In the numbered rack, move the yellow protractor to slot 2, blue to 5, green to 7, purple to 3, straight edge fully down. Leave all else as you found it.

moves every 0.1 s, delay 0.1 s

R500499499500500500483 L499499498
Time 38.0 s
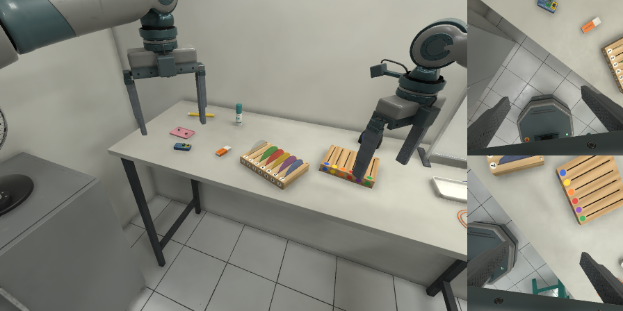C536 R587589357500600500592500538128e646516296 L466570374500600500592500539128e418516304

R496499502500505500500
R489500508500512500472
R479500517500519500500
R470502525500522500484
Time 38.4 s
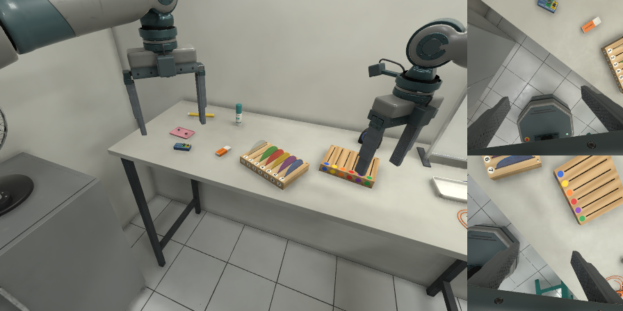C536 R585589359500600499596500529095e643513298 L466570373500600500592500539128e418516304

R464503530501524500500
R461504533501524500484
R460504534501524500500
R459505535501524501483
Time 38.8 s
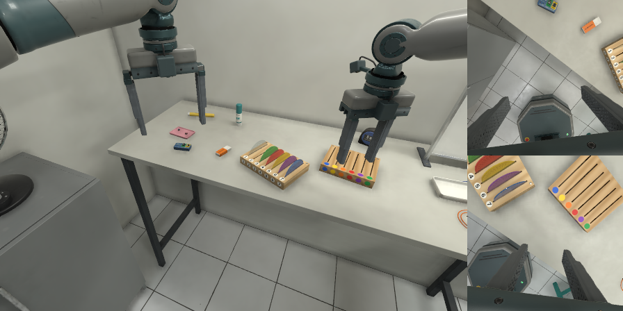C536 R574590369501600499600499503063e630502309 L466571373500600500592500539128e418516303

R459506535501524501500
R459507534501525501484
R459507534501525501500
R459508534501524501483e455500537
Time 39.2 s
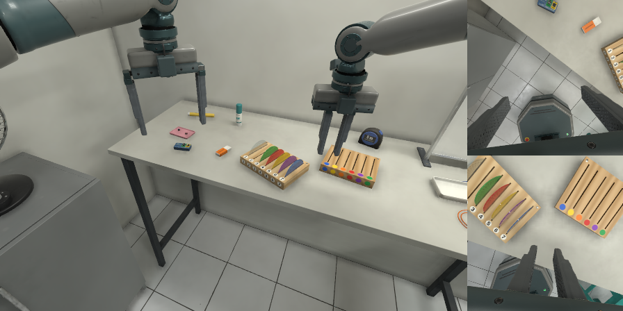C536 R563593379501600499598499480030e618497318 L466570373500600500592500539128e418516303

R460509534501524500500e462511538
R460511534501524501500e468521539
R463512532501525500500e472525537
R466514530501525501500e471522533
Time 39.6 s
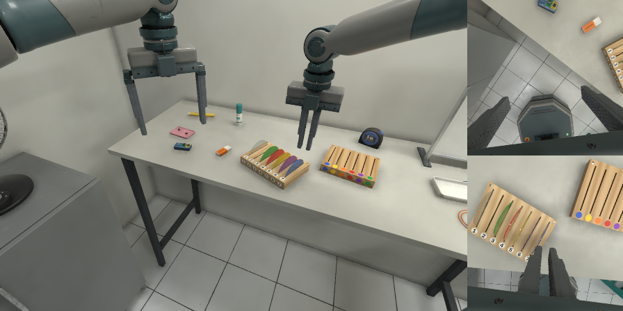C536 R550596390500600499589499455013e604498329 L466570373500600500592500539128e419516303

R471513524501525500500e473518527
R477512519502524500500e478515521
R484508512501520500500e487514515
hold
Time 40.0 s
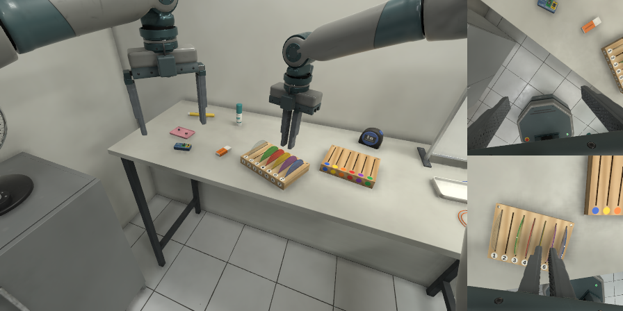C536 R541601398501600499572499431013e595505339 L466571373500600500592500539128e419516303

hold
hold
hold
hold
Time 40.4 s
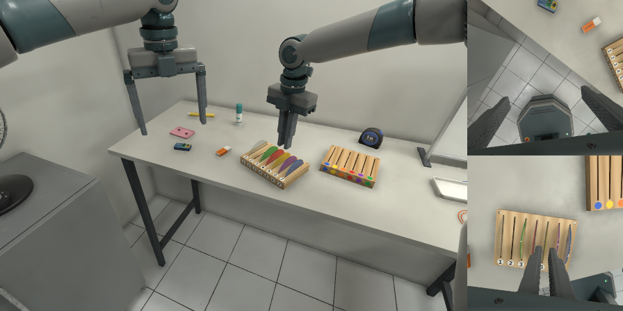C536 R540601399500600500568500427013e595506340 L466570373500600500592500539128e419516303

hold
hold
R499498498
R499498497
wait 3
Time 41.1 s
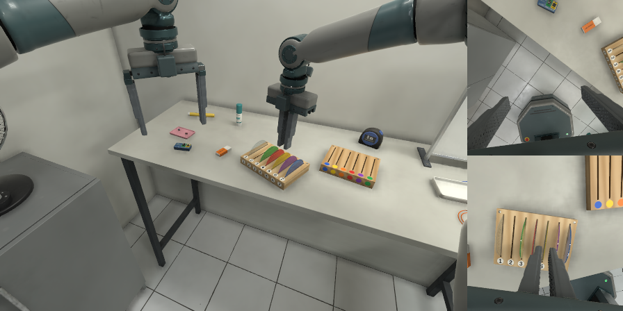C536 R540601399500600500569499427013e595506340 L466571373500600500592500539128e419516303

R500501499
R500518499501500501500
R500535500
R501541499500500501500
R500534499
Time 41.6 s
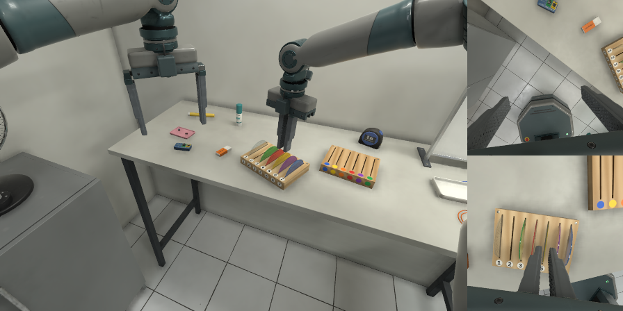C536 R540607399500600500568500427013e595509342 L466570373500600500592500539128e419516303

R500520499
R499508498
hold
hold
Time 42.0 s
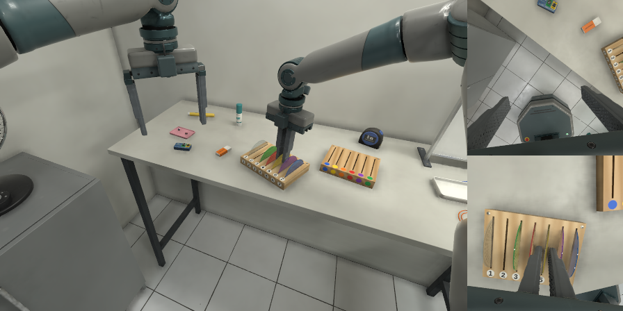C536 R540615399499600500569500427013e595511343 L466571373500600500592500539128e419516303

hold
hold
R500499499500500500487
hold
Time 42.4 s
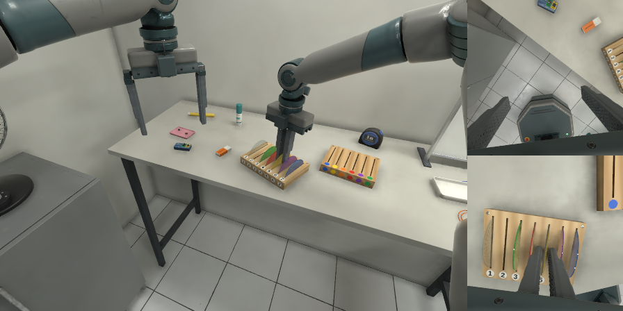C536 R540615399499600500569500427012e595511343 L466570373500600500592500539128e419516303

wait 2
R499493499
R499482499
R499468499
R499455499501501499500
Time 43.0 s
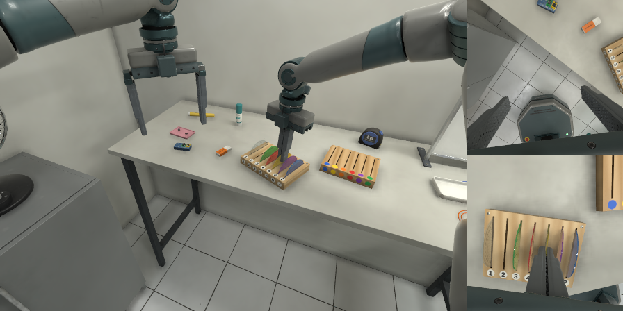C536 R540613399499600500569500427001e595511343 L466571373500600500592500539128e419516303

R495452502502500498500
R489459509502500498500
R480471518502500497500e474497509
R472484527502500497500e466510519
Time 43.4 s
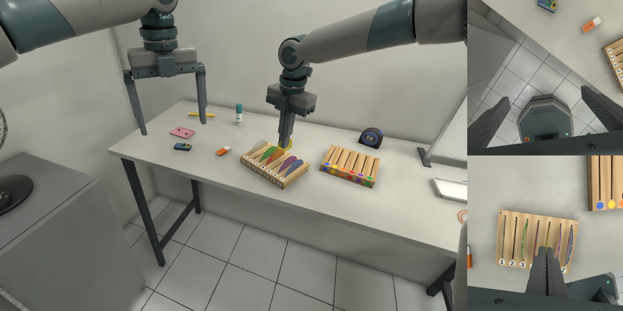C536 R539600400500600501568501427001e594505340 L466570373500600500592500539128e418516303

R470495530502500497500e462515522
R474504526502500498500e466516520
R481514518
R489525510
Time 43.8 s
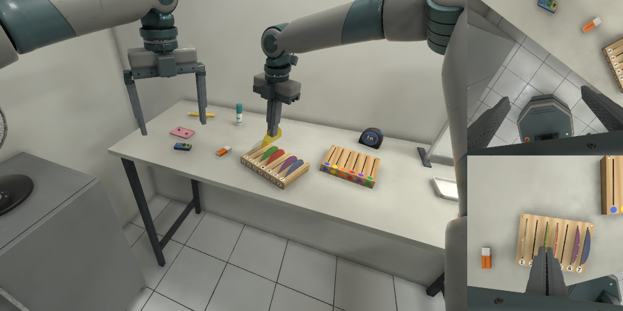C536 R530597409504600503568499427001e582508346 L466571373500600500592500539128e419516303

R494530505
R497528502
R498519501
hold
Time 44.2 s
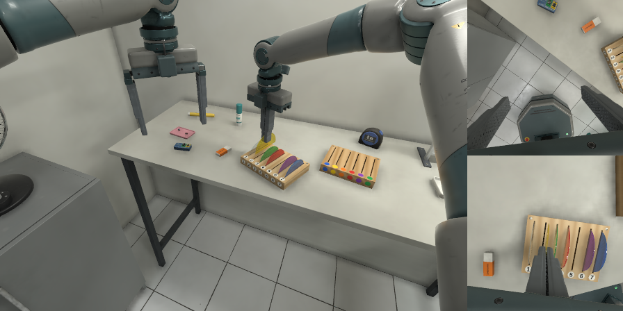C536 R527606412504600503568500427001e579513349 L466570373500600500592500539128e419516303

hold
L500499498
hold
hold
R499500499
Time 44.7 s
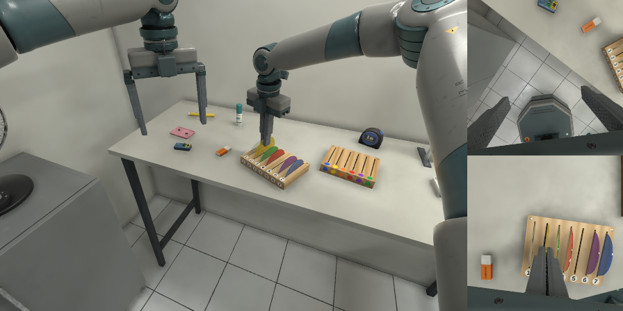C536 R527608412504600504568500427001e579513349 L466570373500600500592500539128e419516303

R499502499
R498503499
R497502500
R497501500
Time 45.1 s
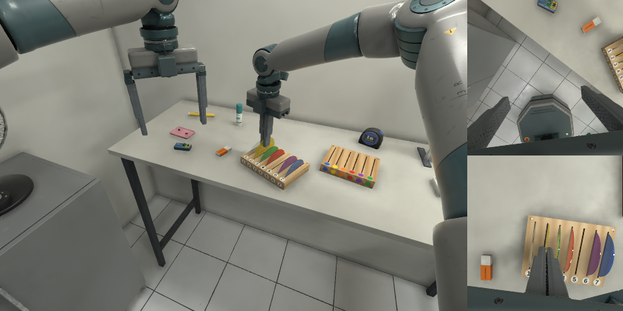C536 R527609412504600504568500427001e579513349 L466571373500600500592500539128e419516303

R496500501
R497500500
R498501499501500500500
R498503498
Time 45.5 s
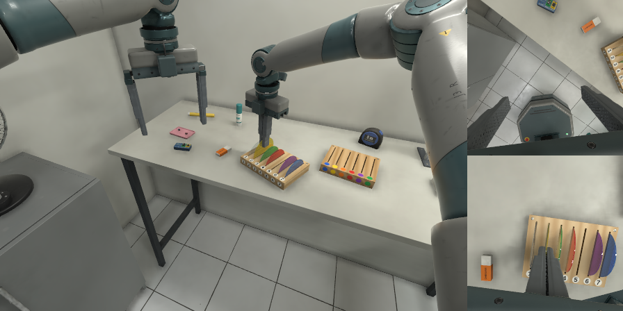C536 R526609413504600503569500427001e578514350 L466570373500600500592500539128e419516303

R499505498
R500506498499500501500
R500507499498500501500
R500507499498500502500
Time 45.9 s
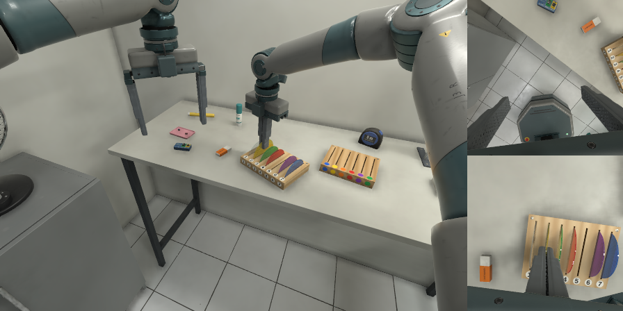C536 R526611412503600503568500427001e578514350 L466571373500600500592500539128e419516303

R501506499498500502500
R501505499499500502500
R501506499498500502500
R501506499498500502500
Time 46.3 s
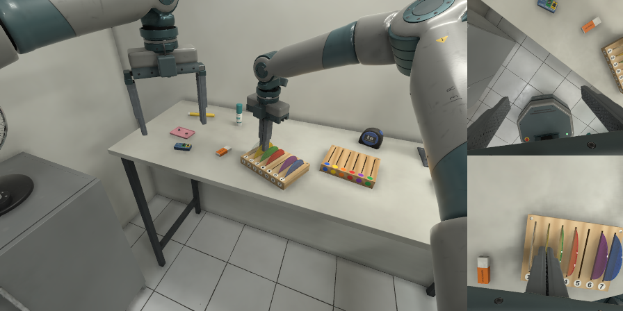C536 R527614412501600501568500427001e579517351 L466571373500600500592500539128e419516303

hold
R500501499
hold
hold
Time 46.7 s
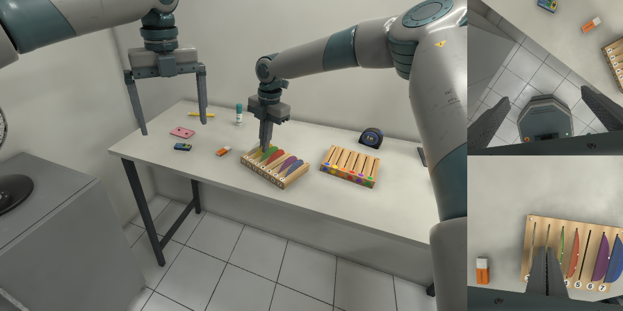C536 R527615413499600499568500427001e580518351 L466570373500600500592500539128e419516303

R500501499501500500512
hold
hold
R500498498500500500500
R500497498
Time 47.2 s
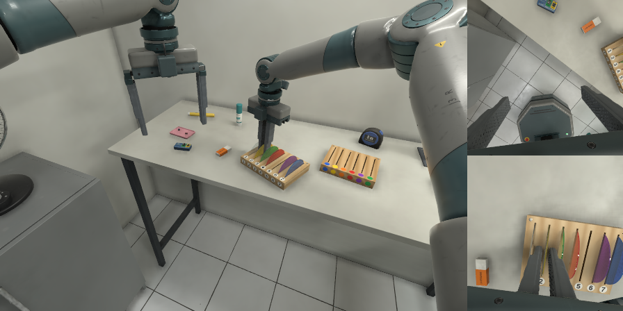C536 R527615413499600500568500427013e580518351 L466571373500600500592500539128e419516303

R500490498
R500480499
R500471499
R501467498
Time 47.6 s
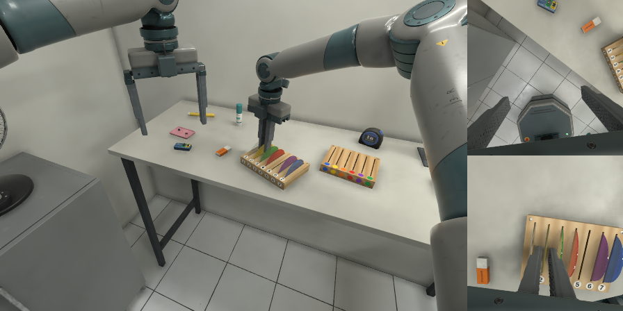C536 R527613412499600500568500427013e580518351 L466571373500600500592500539128e419516303

R506471492
R514478484
R525488472
R535493461
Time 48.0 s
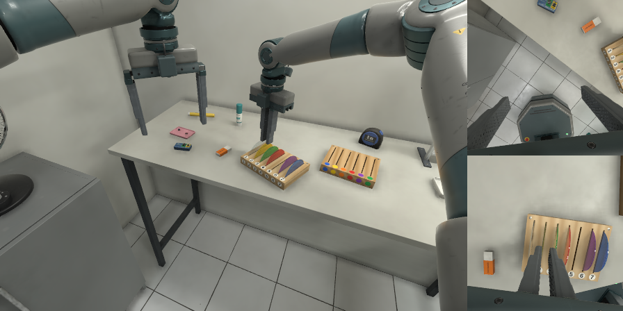C536 R529604411499600500568500427013e583513348 L466571373500600500592500539128e419516303

R541497454
R543498451
R538501457
R529506466
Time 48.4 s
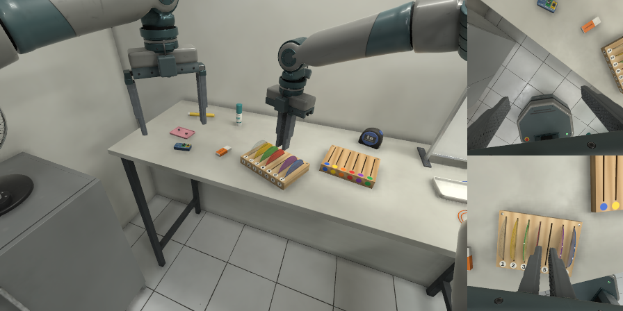C536 R542603397499600501568501427013e602509338 L466570373500600500592500539128e419516303

R518514478
R509524488e509514502
R503528494
R501528497
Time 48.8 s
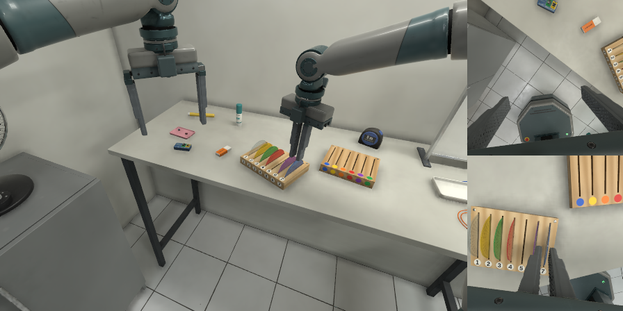C536 R548608390499600500569501427013e608512336 L466570373500600500592500539128e419516304

R499520498
R500511498
hold
hold
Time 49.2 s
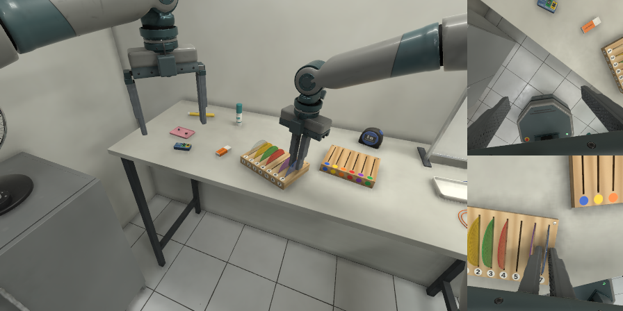C536 R548614390500600500568500427013e608514338 L466570373500600500592500539128e419516303

hold
R499499499500500500487
hold
hold
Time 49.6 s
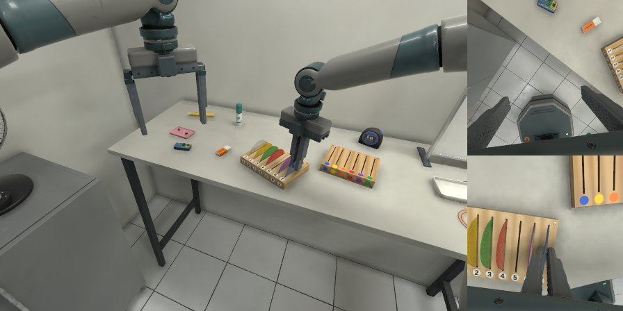C536 R548615390499600500568500427001e608514338 L466570373500600500592500539128e419516303

hold
R500498499
R500489499
R500478499
R499463499
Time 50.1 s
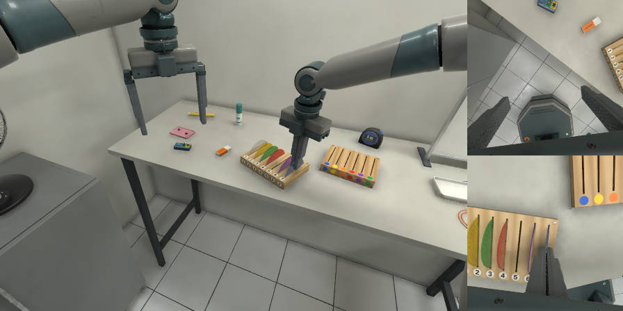C536 R548613390499600500568500427001e608513337 L466570373500600500592500539128e419516303

R499453499501500499500
R495454502502500498500
R491462506502500497500
R485476512502500497500
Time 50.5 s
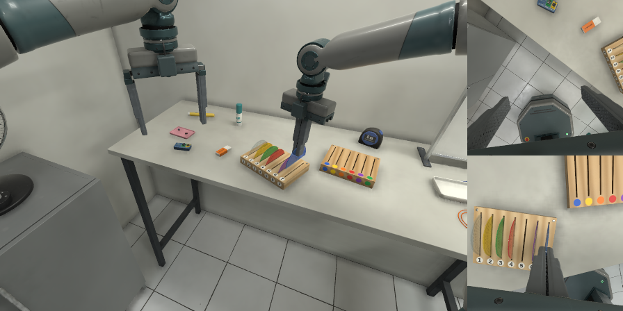C536 R547599391501600501568500427001e607507334 L466570373500600500592500539128e419516303

R480486518502500497500
R481497518502500498500
R484506515502500498500
R490518509
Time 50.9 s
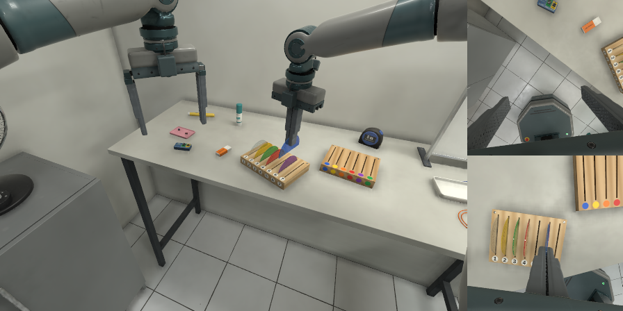C536 R542597396503600503568500427001e599505337 L466570373500600500592500539128e419516303

R494528506
R497530503
R498526502
R498516500
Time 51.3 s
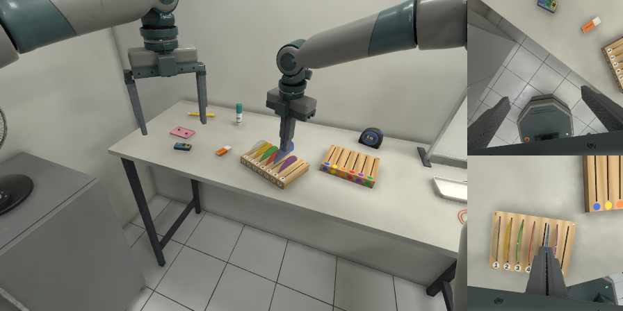C536 R540606399504600503568500427001e596508341 L466570373500600500592500539128e419516303

hold
hold
hold
R500499499
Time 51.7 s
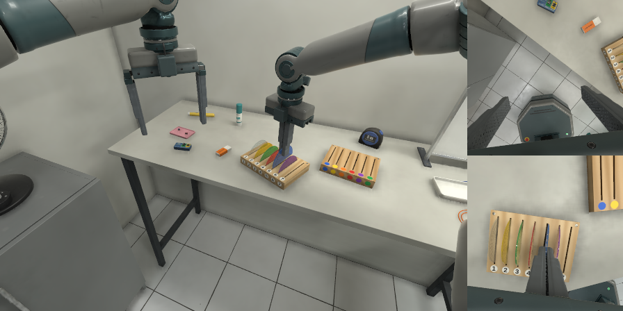C536 R540608399504600504568500427001e595509341 L466570373500600500592500539128e419516303

hold
R500500499
R499502499
R499503499
R498503500
R497501501
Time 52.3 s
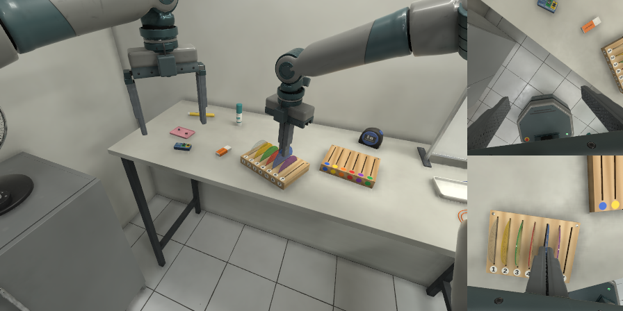C536 R540609399504600504568500427001e595509342 L466570373500600500592500539128e419516303

R497500501
R496501501
R497501500
R498502499
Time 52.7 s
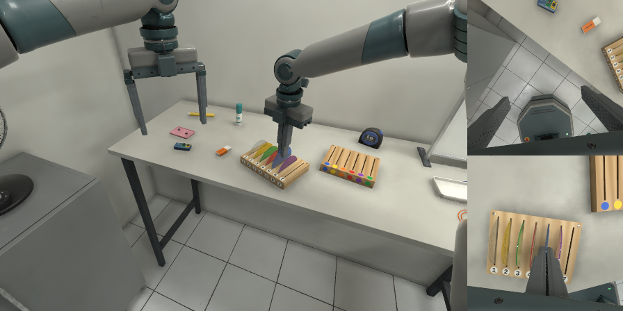C536 R540610399504600503568500427001e594510342 L466570373500600500592500539128e419516303

R499504498
R499506498500500501500
R500507498499500502500
R500506499
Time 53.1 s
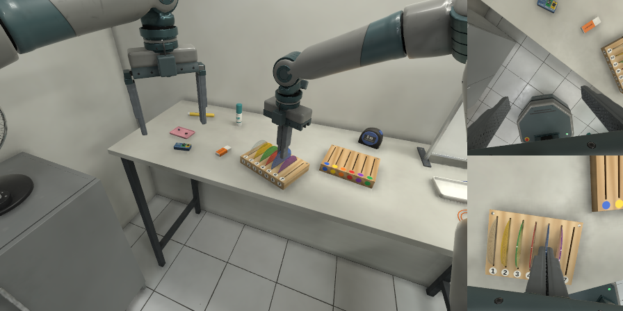C536 R539611399504600503568499427001e594510343 L466570373500600500592500539128e419516303

R501506499499500503500
R501506499499500503500
R501506499498500503500
R501506499498500502500
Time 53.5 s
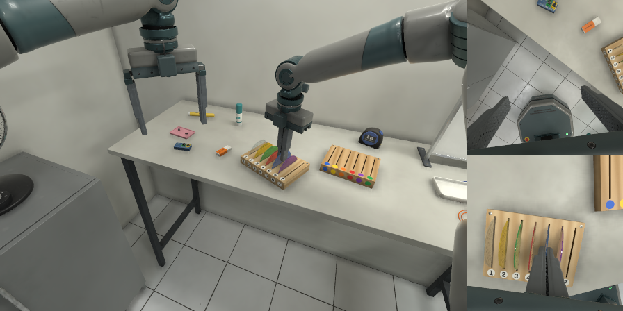C536 R540613399501600502568500427001e596512343 L466570373500600500592500539128e419516303

hold
hold
hold
R499501499500500500512
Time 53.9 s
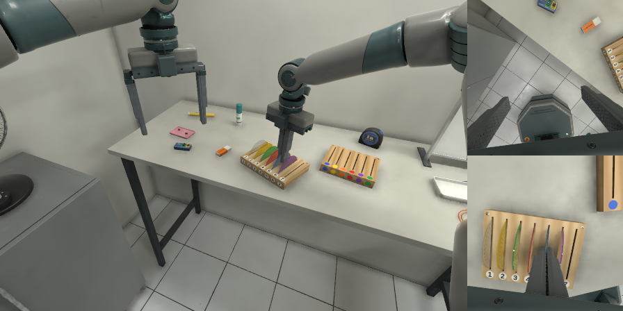C536 R540615399499600500568500427001e596514344 L466570373500600500592500539128e419516303

hold
hold
hold
R500496498
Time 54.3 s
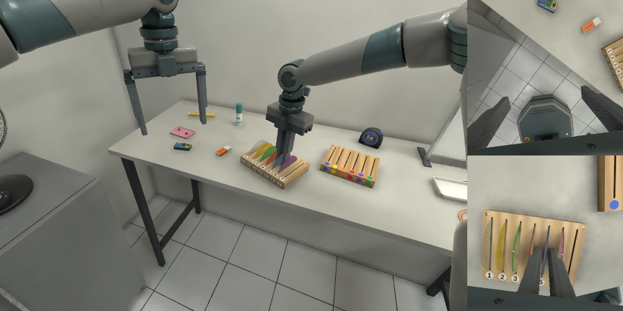C536 R540615399499600500568500427013e596514344 L466570373500600500592500539128e419516303

R500487498
R500477498e501496498
R499469499
R498467500
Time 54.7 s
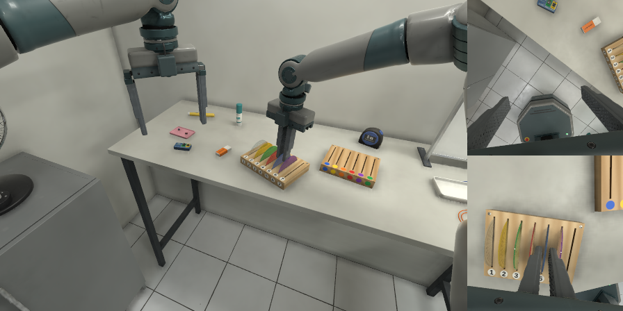C536 R540610399499600500568500427013e597513342 L466570373500600500592500539128e419516303

R495472504
R490481509
R483489517
R478495521
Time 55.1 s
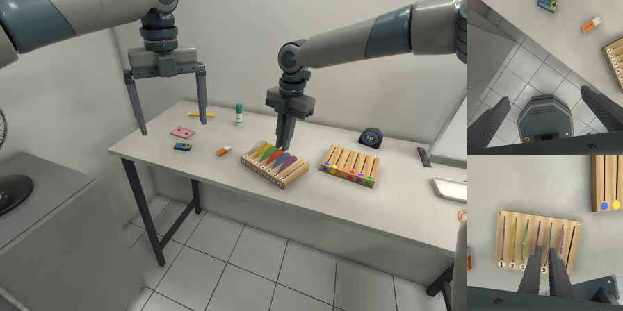C536 R537603402499600500568500427013e594510343 L466570373500600500592500539128e419516303

R479501520
R483506516
R489516509
R495524504
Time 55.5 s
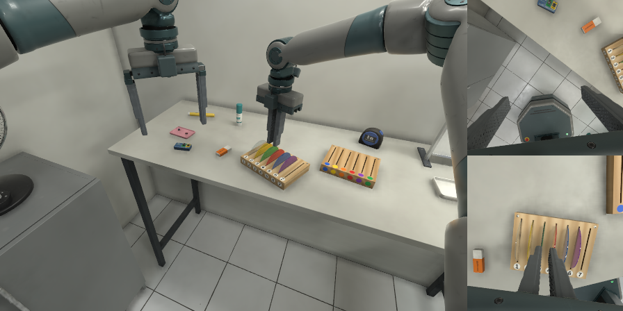C536 R532605408499600499568500427013e587512347 L466571373500600500592500539128e419516303

R498528500
R499527499
R499518499
R499509499
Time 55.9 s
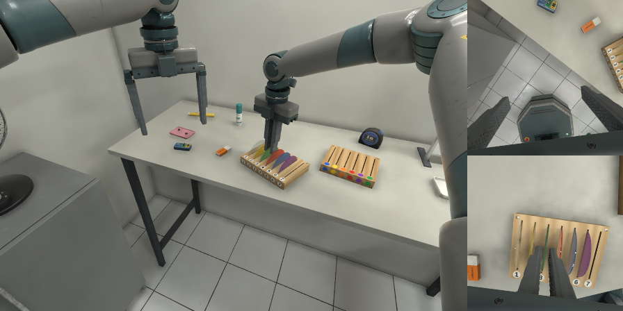C536 R531613408499600499568500427013e586515348 L466570373500600500592500539128e419516303

hold
R500500498
hold
hold
hold
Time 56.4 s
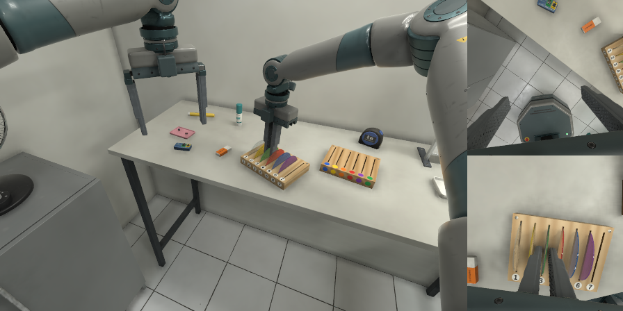C536 R531615408499600500568500427013e586516349 L466570373500600500592500539128e419516303

R500499499500500500487
hold
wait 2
R499497498
R499487498
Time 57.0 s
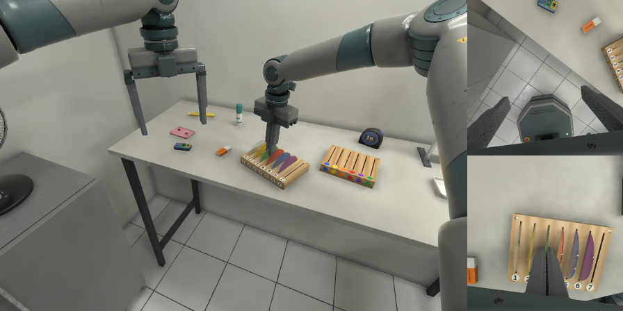C536 R531615408499600500568500427001e586517349 L466570373500600500592500539128e419516303

R500475498
R500461498500500499500
R501452497501500499500
R505455491501500498500
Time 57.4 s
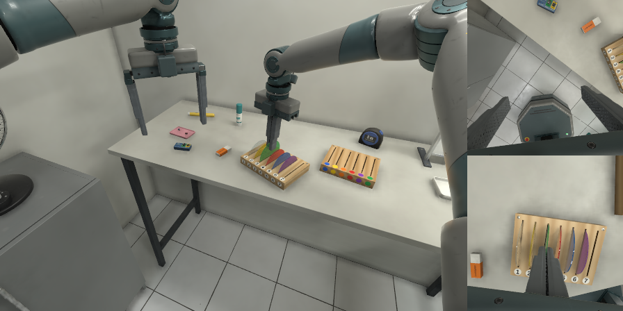C536 R532606408500600500568500427001e586512347 L466570373500600500592500539128e419516303

R511464485502500498500
R520478476502500498500
R527488469502500498500
R532495464501500498500e537495480
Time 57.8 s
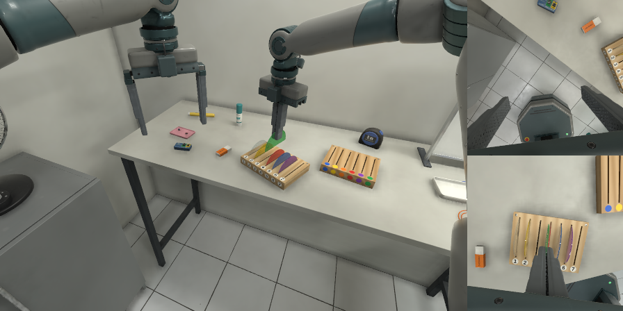C536 R537597402502600502568501427001e593506341 L466571373500600500592500539128e419516303

R532498463501500498500
R527503468
R520509476
R512520485500500499500
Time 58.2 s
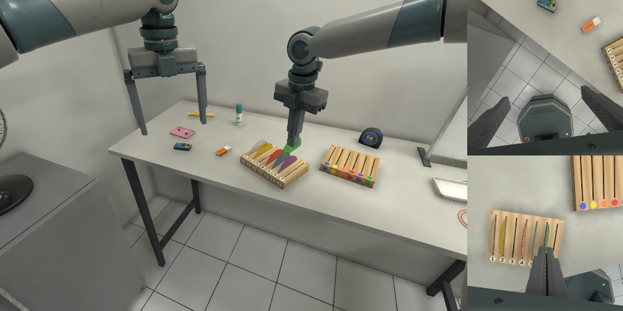C536 R545597393503600504568501427001e602505336 L466570373500600500592500539128e419516303

R507530491
R504530495
R502524496
R501513497
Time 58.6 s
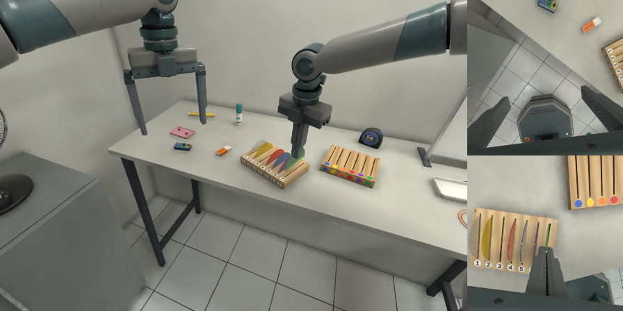C536 R548606391504600503568500427001e606508335 L466570373500600500592500539128e419516303

R500506497
hold
hold
hold
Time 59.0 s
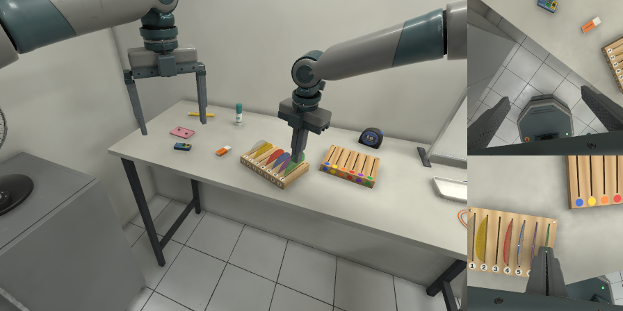C536 R548608390504600503568500427001e606509336 L466570373500600500592500539128e419516303

R500499499
R500500499
R500502499
R500503498
R501502497
R501500496
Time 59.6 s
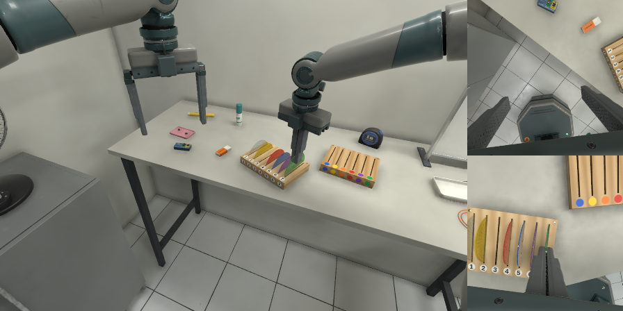C536 R548609390504600503568500427001e606509336 L466570373500600500592500539128e419516303

R502500495
R501501496
R499503497
R498505498
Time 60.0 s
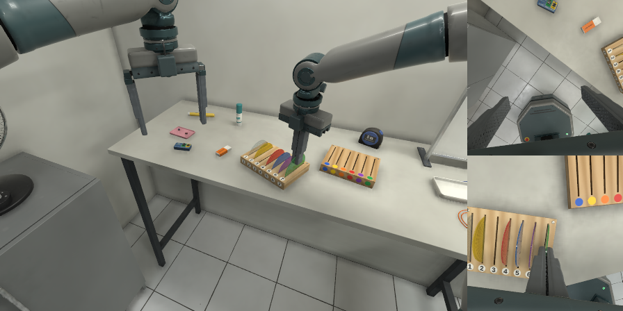C536 R549609390503600504568501427001e607509336 L466570373500600500592500539128e419516303

R498506499499500500500
R499506499498500501500
R499506500
R500506500498500502500
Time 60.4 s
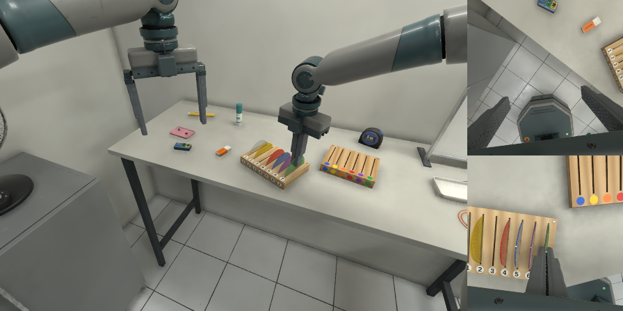C536 R548611390503600503568500427001e606510337 L466570373500600500592500539128e419516303

R500506500498500502500
R500506500498500502500
R500506500498500502500
hold
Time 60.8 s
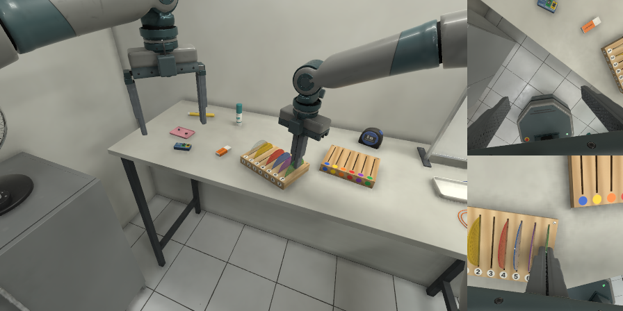C536 R548614390501600500568500427001e606512337 L466570373500600500592500539128e419516303

R500502499
hold
hold
R500500499500500500512
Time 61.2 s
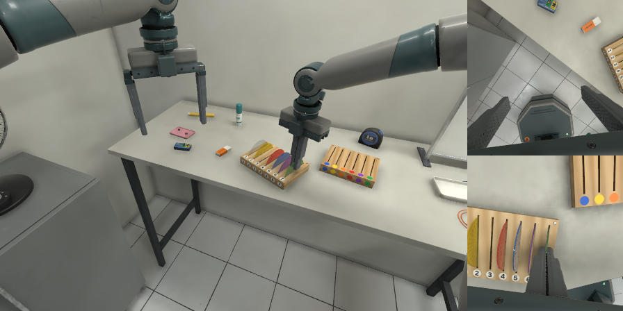C536 R548615390500600499568500427001e607513338 L466570373500600500592500539128e419516303

hold
hold
hold
R499493498
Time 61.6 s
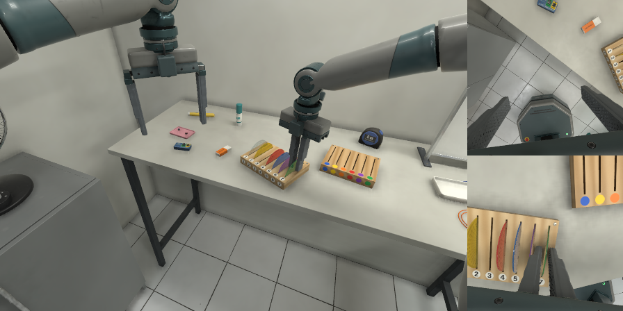C536 R549615390500600499568499427013e607514338 L466570373500600500592500539128e419516303

R499483498
R499474498
R499468499
R497469501
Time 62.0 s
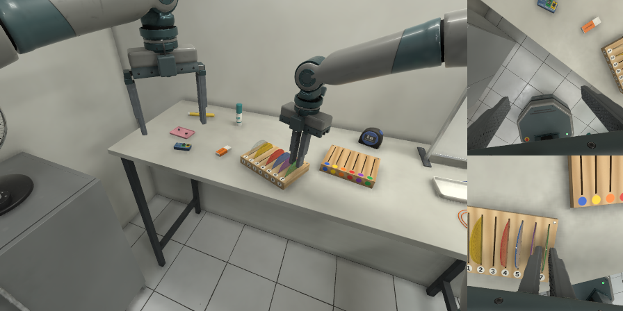C536 R548609390500600499568500427013e607511336 L466570373500600500592500539128e419516303

R493475506
R490485510500500500500
R488496511
R489507510
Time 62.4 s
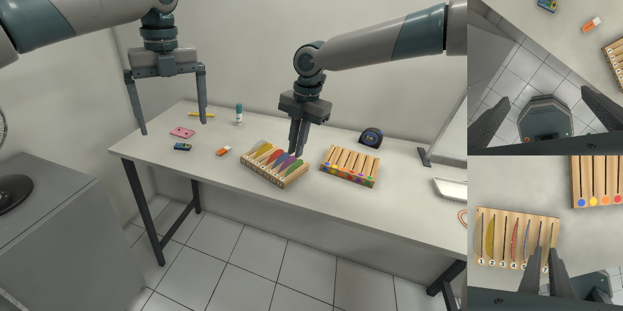C536 R546603393500600499568500427013e604509337 L466570373500600500592500539128e419516303

R493519505e491513513
R496526502
R499529499
R499524499
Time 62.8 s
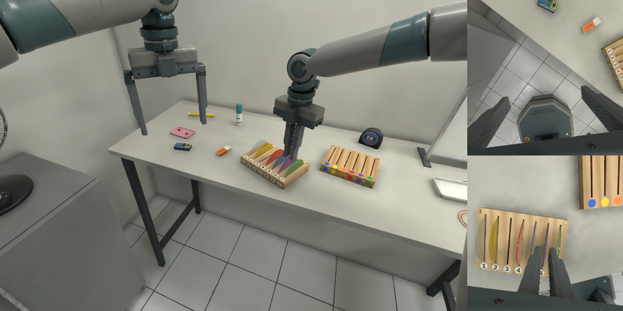C536 R544611395500600499568499427013e602513340 L466571373500600500592500539128e419516303

R499515498
hold
hold
hold
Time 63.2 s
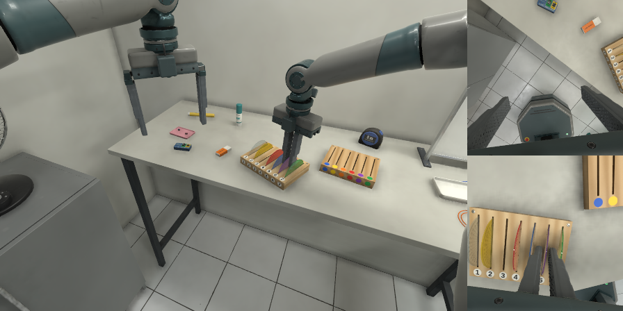C536 R544615395500600499568500427013e602514341 L466571373500600500592500539128e419516303

hold
R500499499500500500487
hold
hold
hold
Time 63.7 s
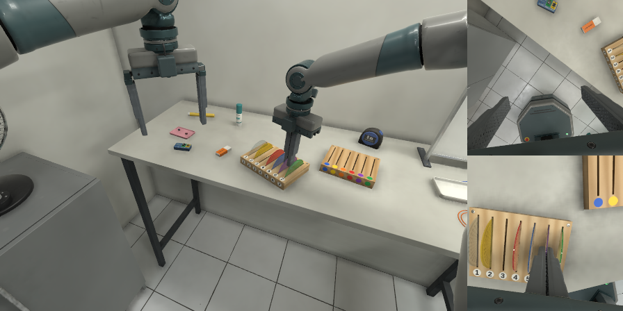C536 R544615395499600499568500427001e602514341 L466571373500600500592500539128e419516303

R499494499
R500484499
R499470499501500500500
R499456499
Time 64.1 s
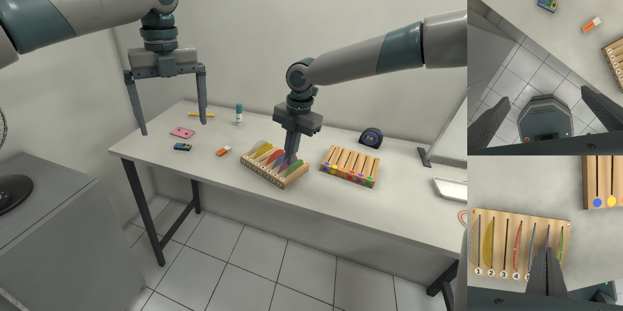C536 R544613395499600499568500427001e602514341 L466571373500600500592500539128e419516303

R496452502502500499500
R490458508502500498500
R482470517502500497500
R473482526502500497500
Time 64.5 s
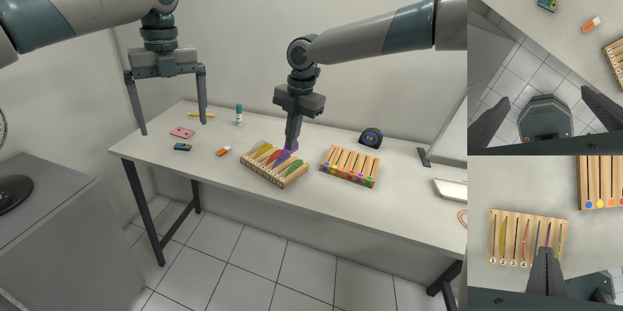C536 R542598397501600501568501427001e600507338 L466570373500600500592500539128e418516304

R469493529502500497500
R472502526502500498500
R479513519502500499500
R488525511
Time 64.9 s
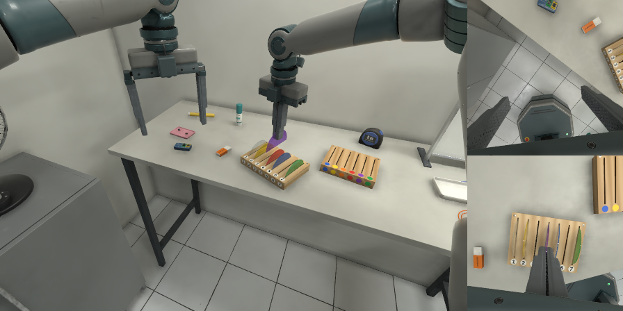C536 R534597405503600502568500427001e590506342 L466571373500600500592500539128e419516303

R494530506
R498528503
R498520501
hold
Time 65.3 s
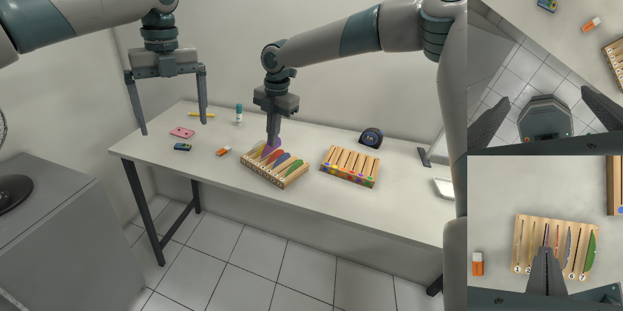C536 R532607408503600503568500427001e585511346 L466571373500600500592500539128e419516303

hold
hold
hold
hold
R500500499
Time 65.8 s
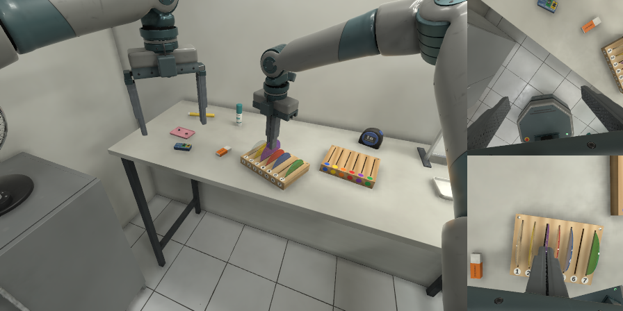C536 R532608408503600504568500427001e585511347 L466571373500600500592500539128e419516303

R499502499
R499503499500500499500
R498503500
R497501500
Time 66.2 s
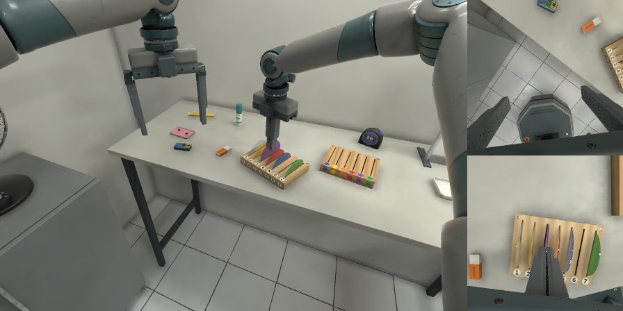C536 R532609408504600504568500427001e585512347 L466571373500600500592500539128e419516303

R496501501
R496501501
R497503500
R498503498
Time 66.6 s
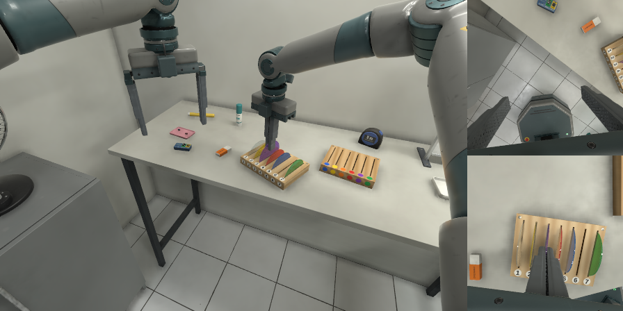C536 R531610408504600503568499427001e583512348 L466571373500600500592500539128e419516303

R499504498501500501500
R499505497500500502500
R500506498499500502500
R501506499498500502500
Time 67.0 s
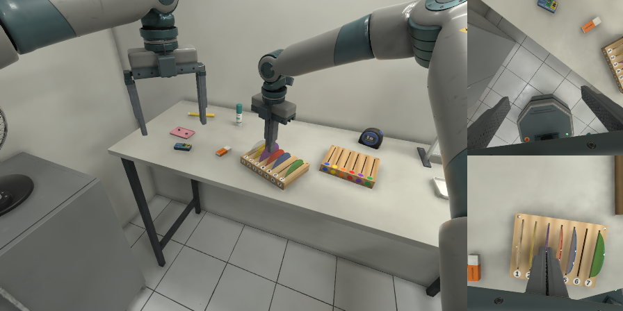C536 R531612408503600503568500427001e584513348 L466571373500600500592500539128e419516303

R501507499498500502500
R501507499498500502500
R501506499498500502500
R501505499499500502500
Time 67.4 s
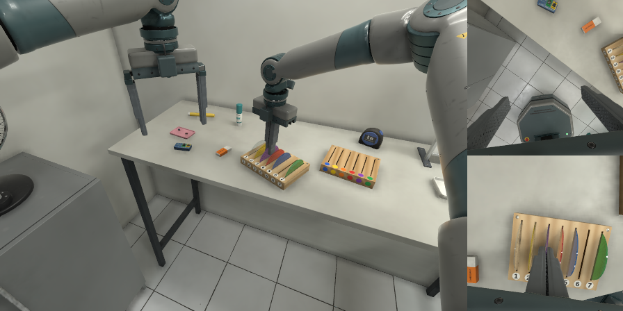C536 R531614408501600501568500427001e584515348 L466571373500600500592500539128e419516303

hold
hold
R500501499500500500500
hold
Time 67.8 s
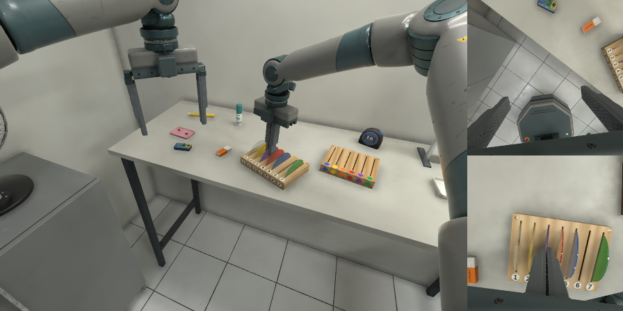C536 R531615408499600500568500427001e585516349 L466571373500600500592500539128e419516303

hold
R500499499500500500500
hold
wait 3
R499499498500500500512
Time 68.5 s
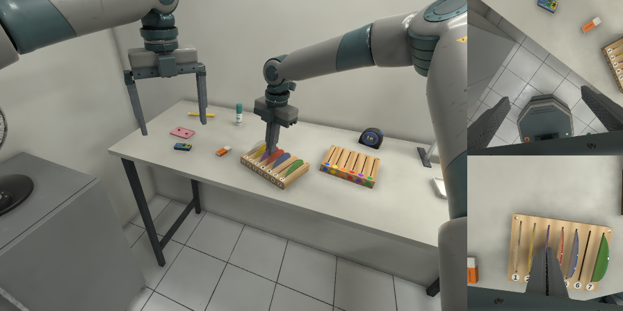C536 R531615408499600499568500427001e586516349 L466571373500600500592500539128e419516303

hold
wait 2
R500493499
R500484499
R500470499
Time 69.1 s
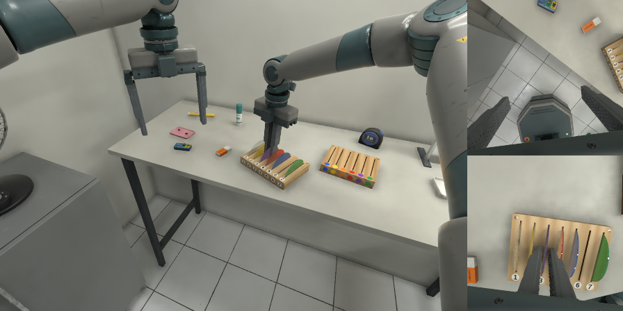C536 R531615408499600499568500427013e586516349 L466571373500600500592500539128e419516303

R500456499
R499444499
R499438498
R499439498500500499537
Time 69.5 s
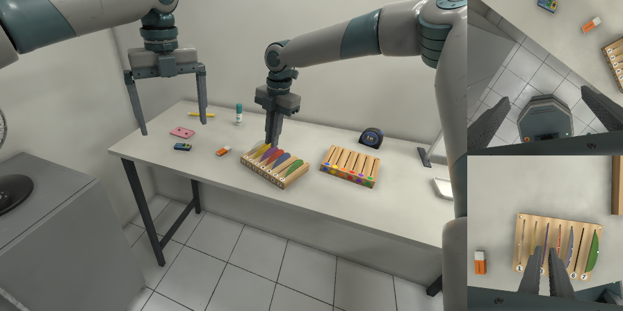C536 R532601408499600500568500427013e586510345 L466571373500600500592500539128e419516303

R500446498
R500460499
R500476499
hold
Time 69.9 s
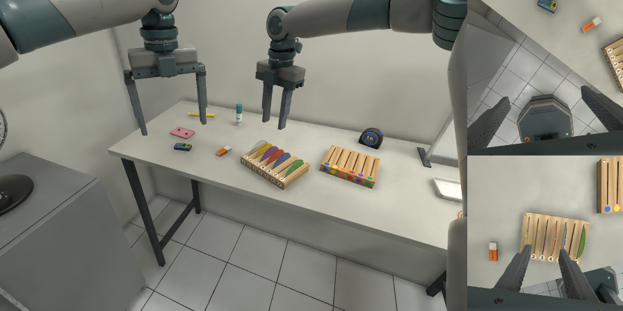C536 R532586408500600500568500427050e585505343 L466571373500600500592500539128e419516303

hold
hold
hold
hold
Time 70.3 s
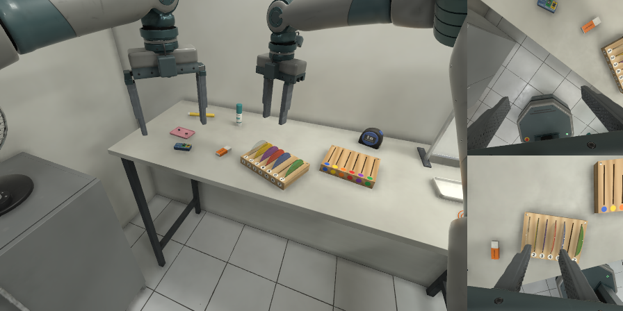C536 R532584408500600499568500427050e585504342 L466571373500600500592500539128e419516303

hold
hold
hold
hold
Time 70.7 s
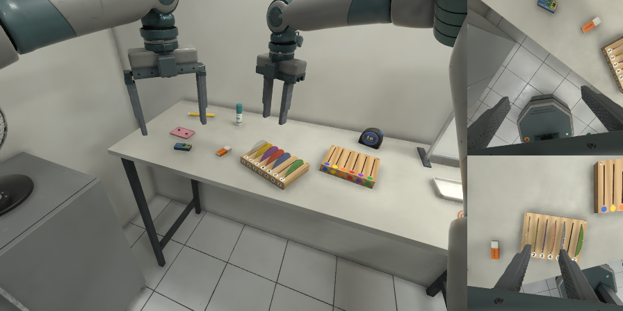C536 R532584408500600499568500427050e585504342 L466571373500600500592500539128e419516303

hold
hold
hold
hold
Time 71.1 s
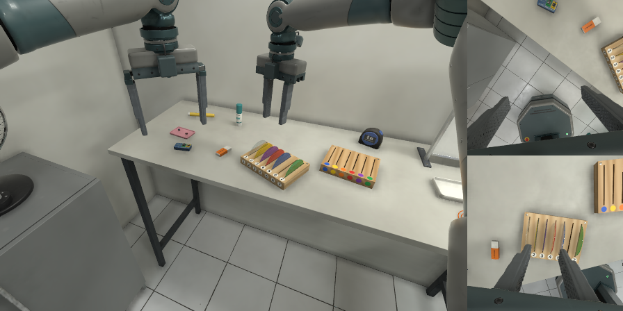C536 R532584408500600499568500427050e585504342 L466571373500600500592500539128e419516303

done
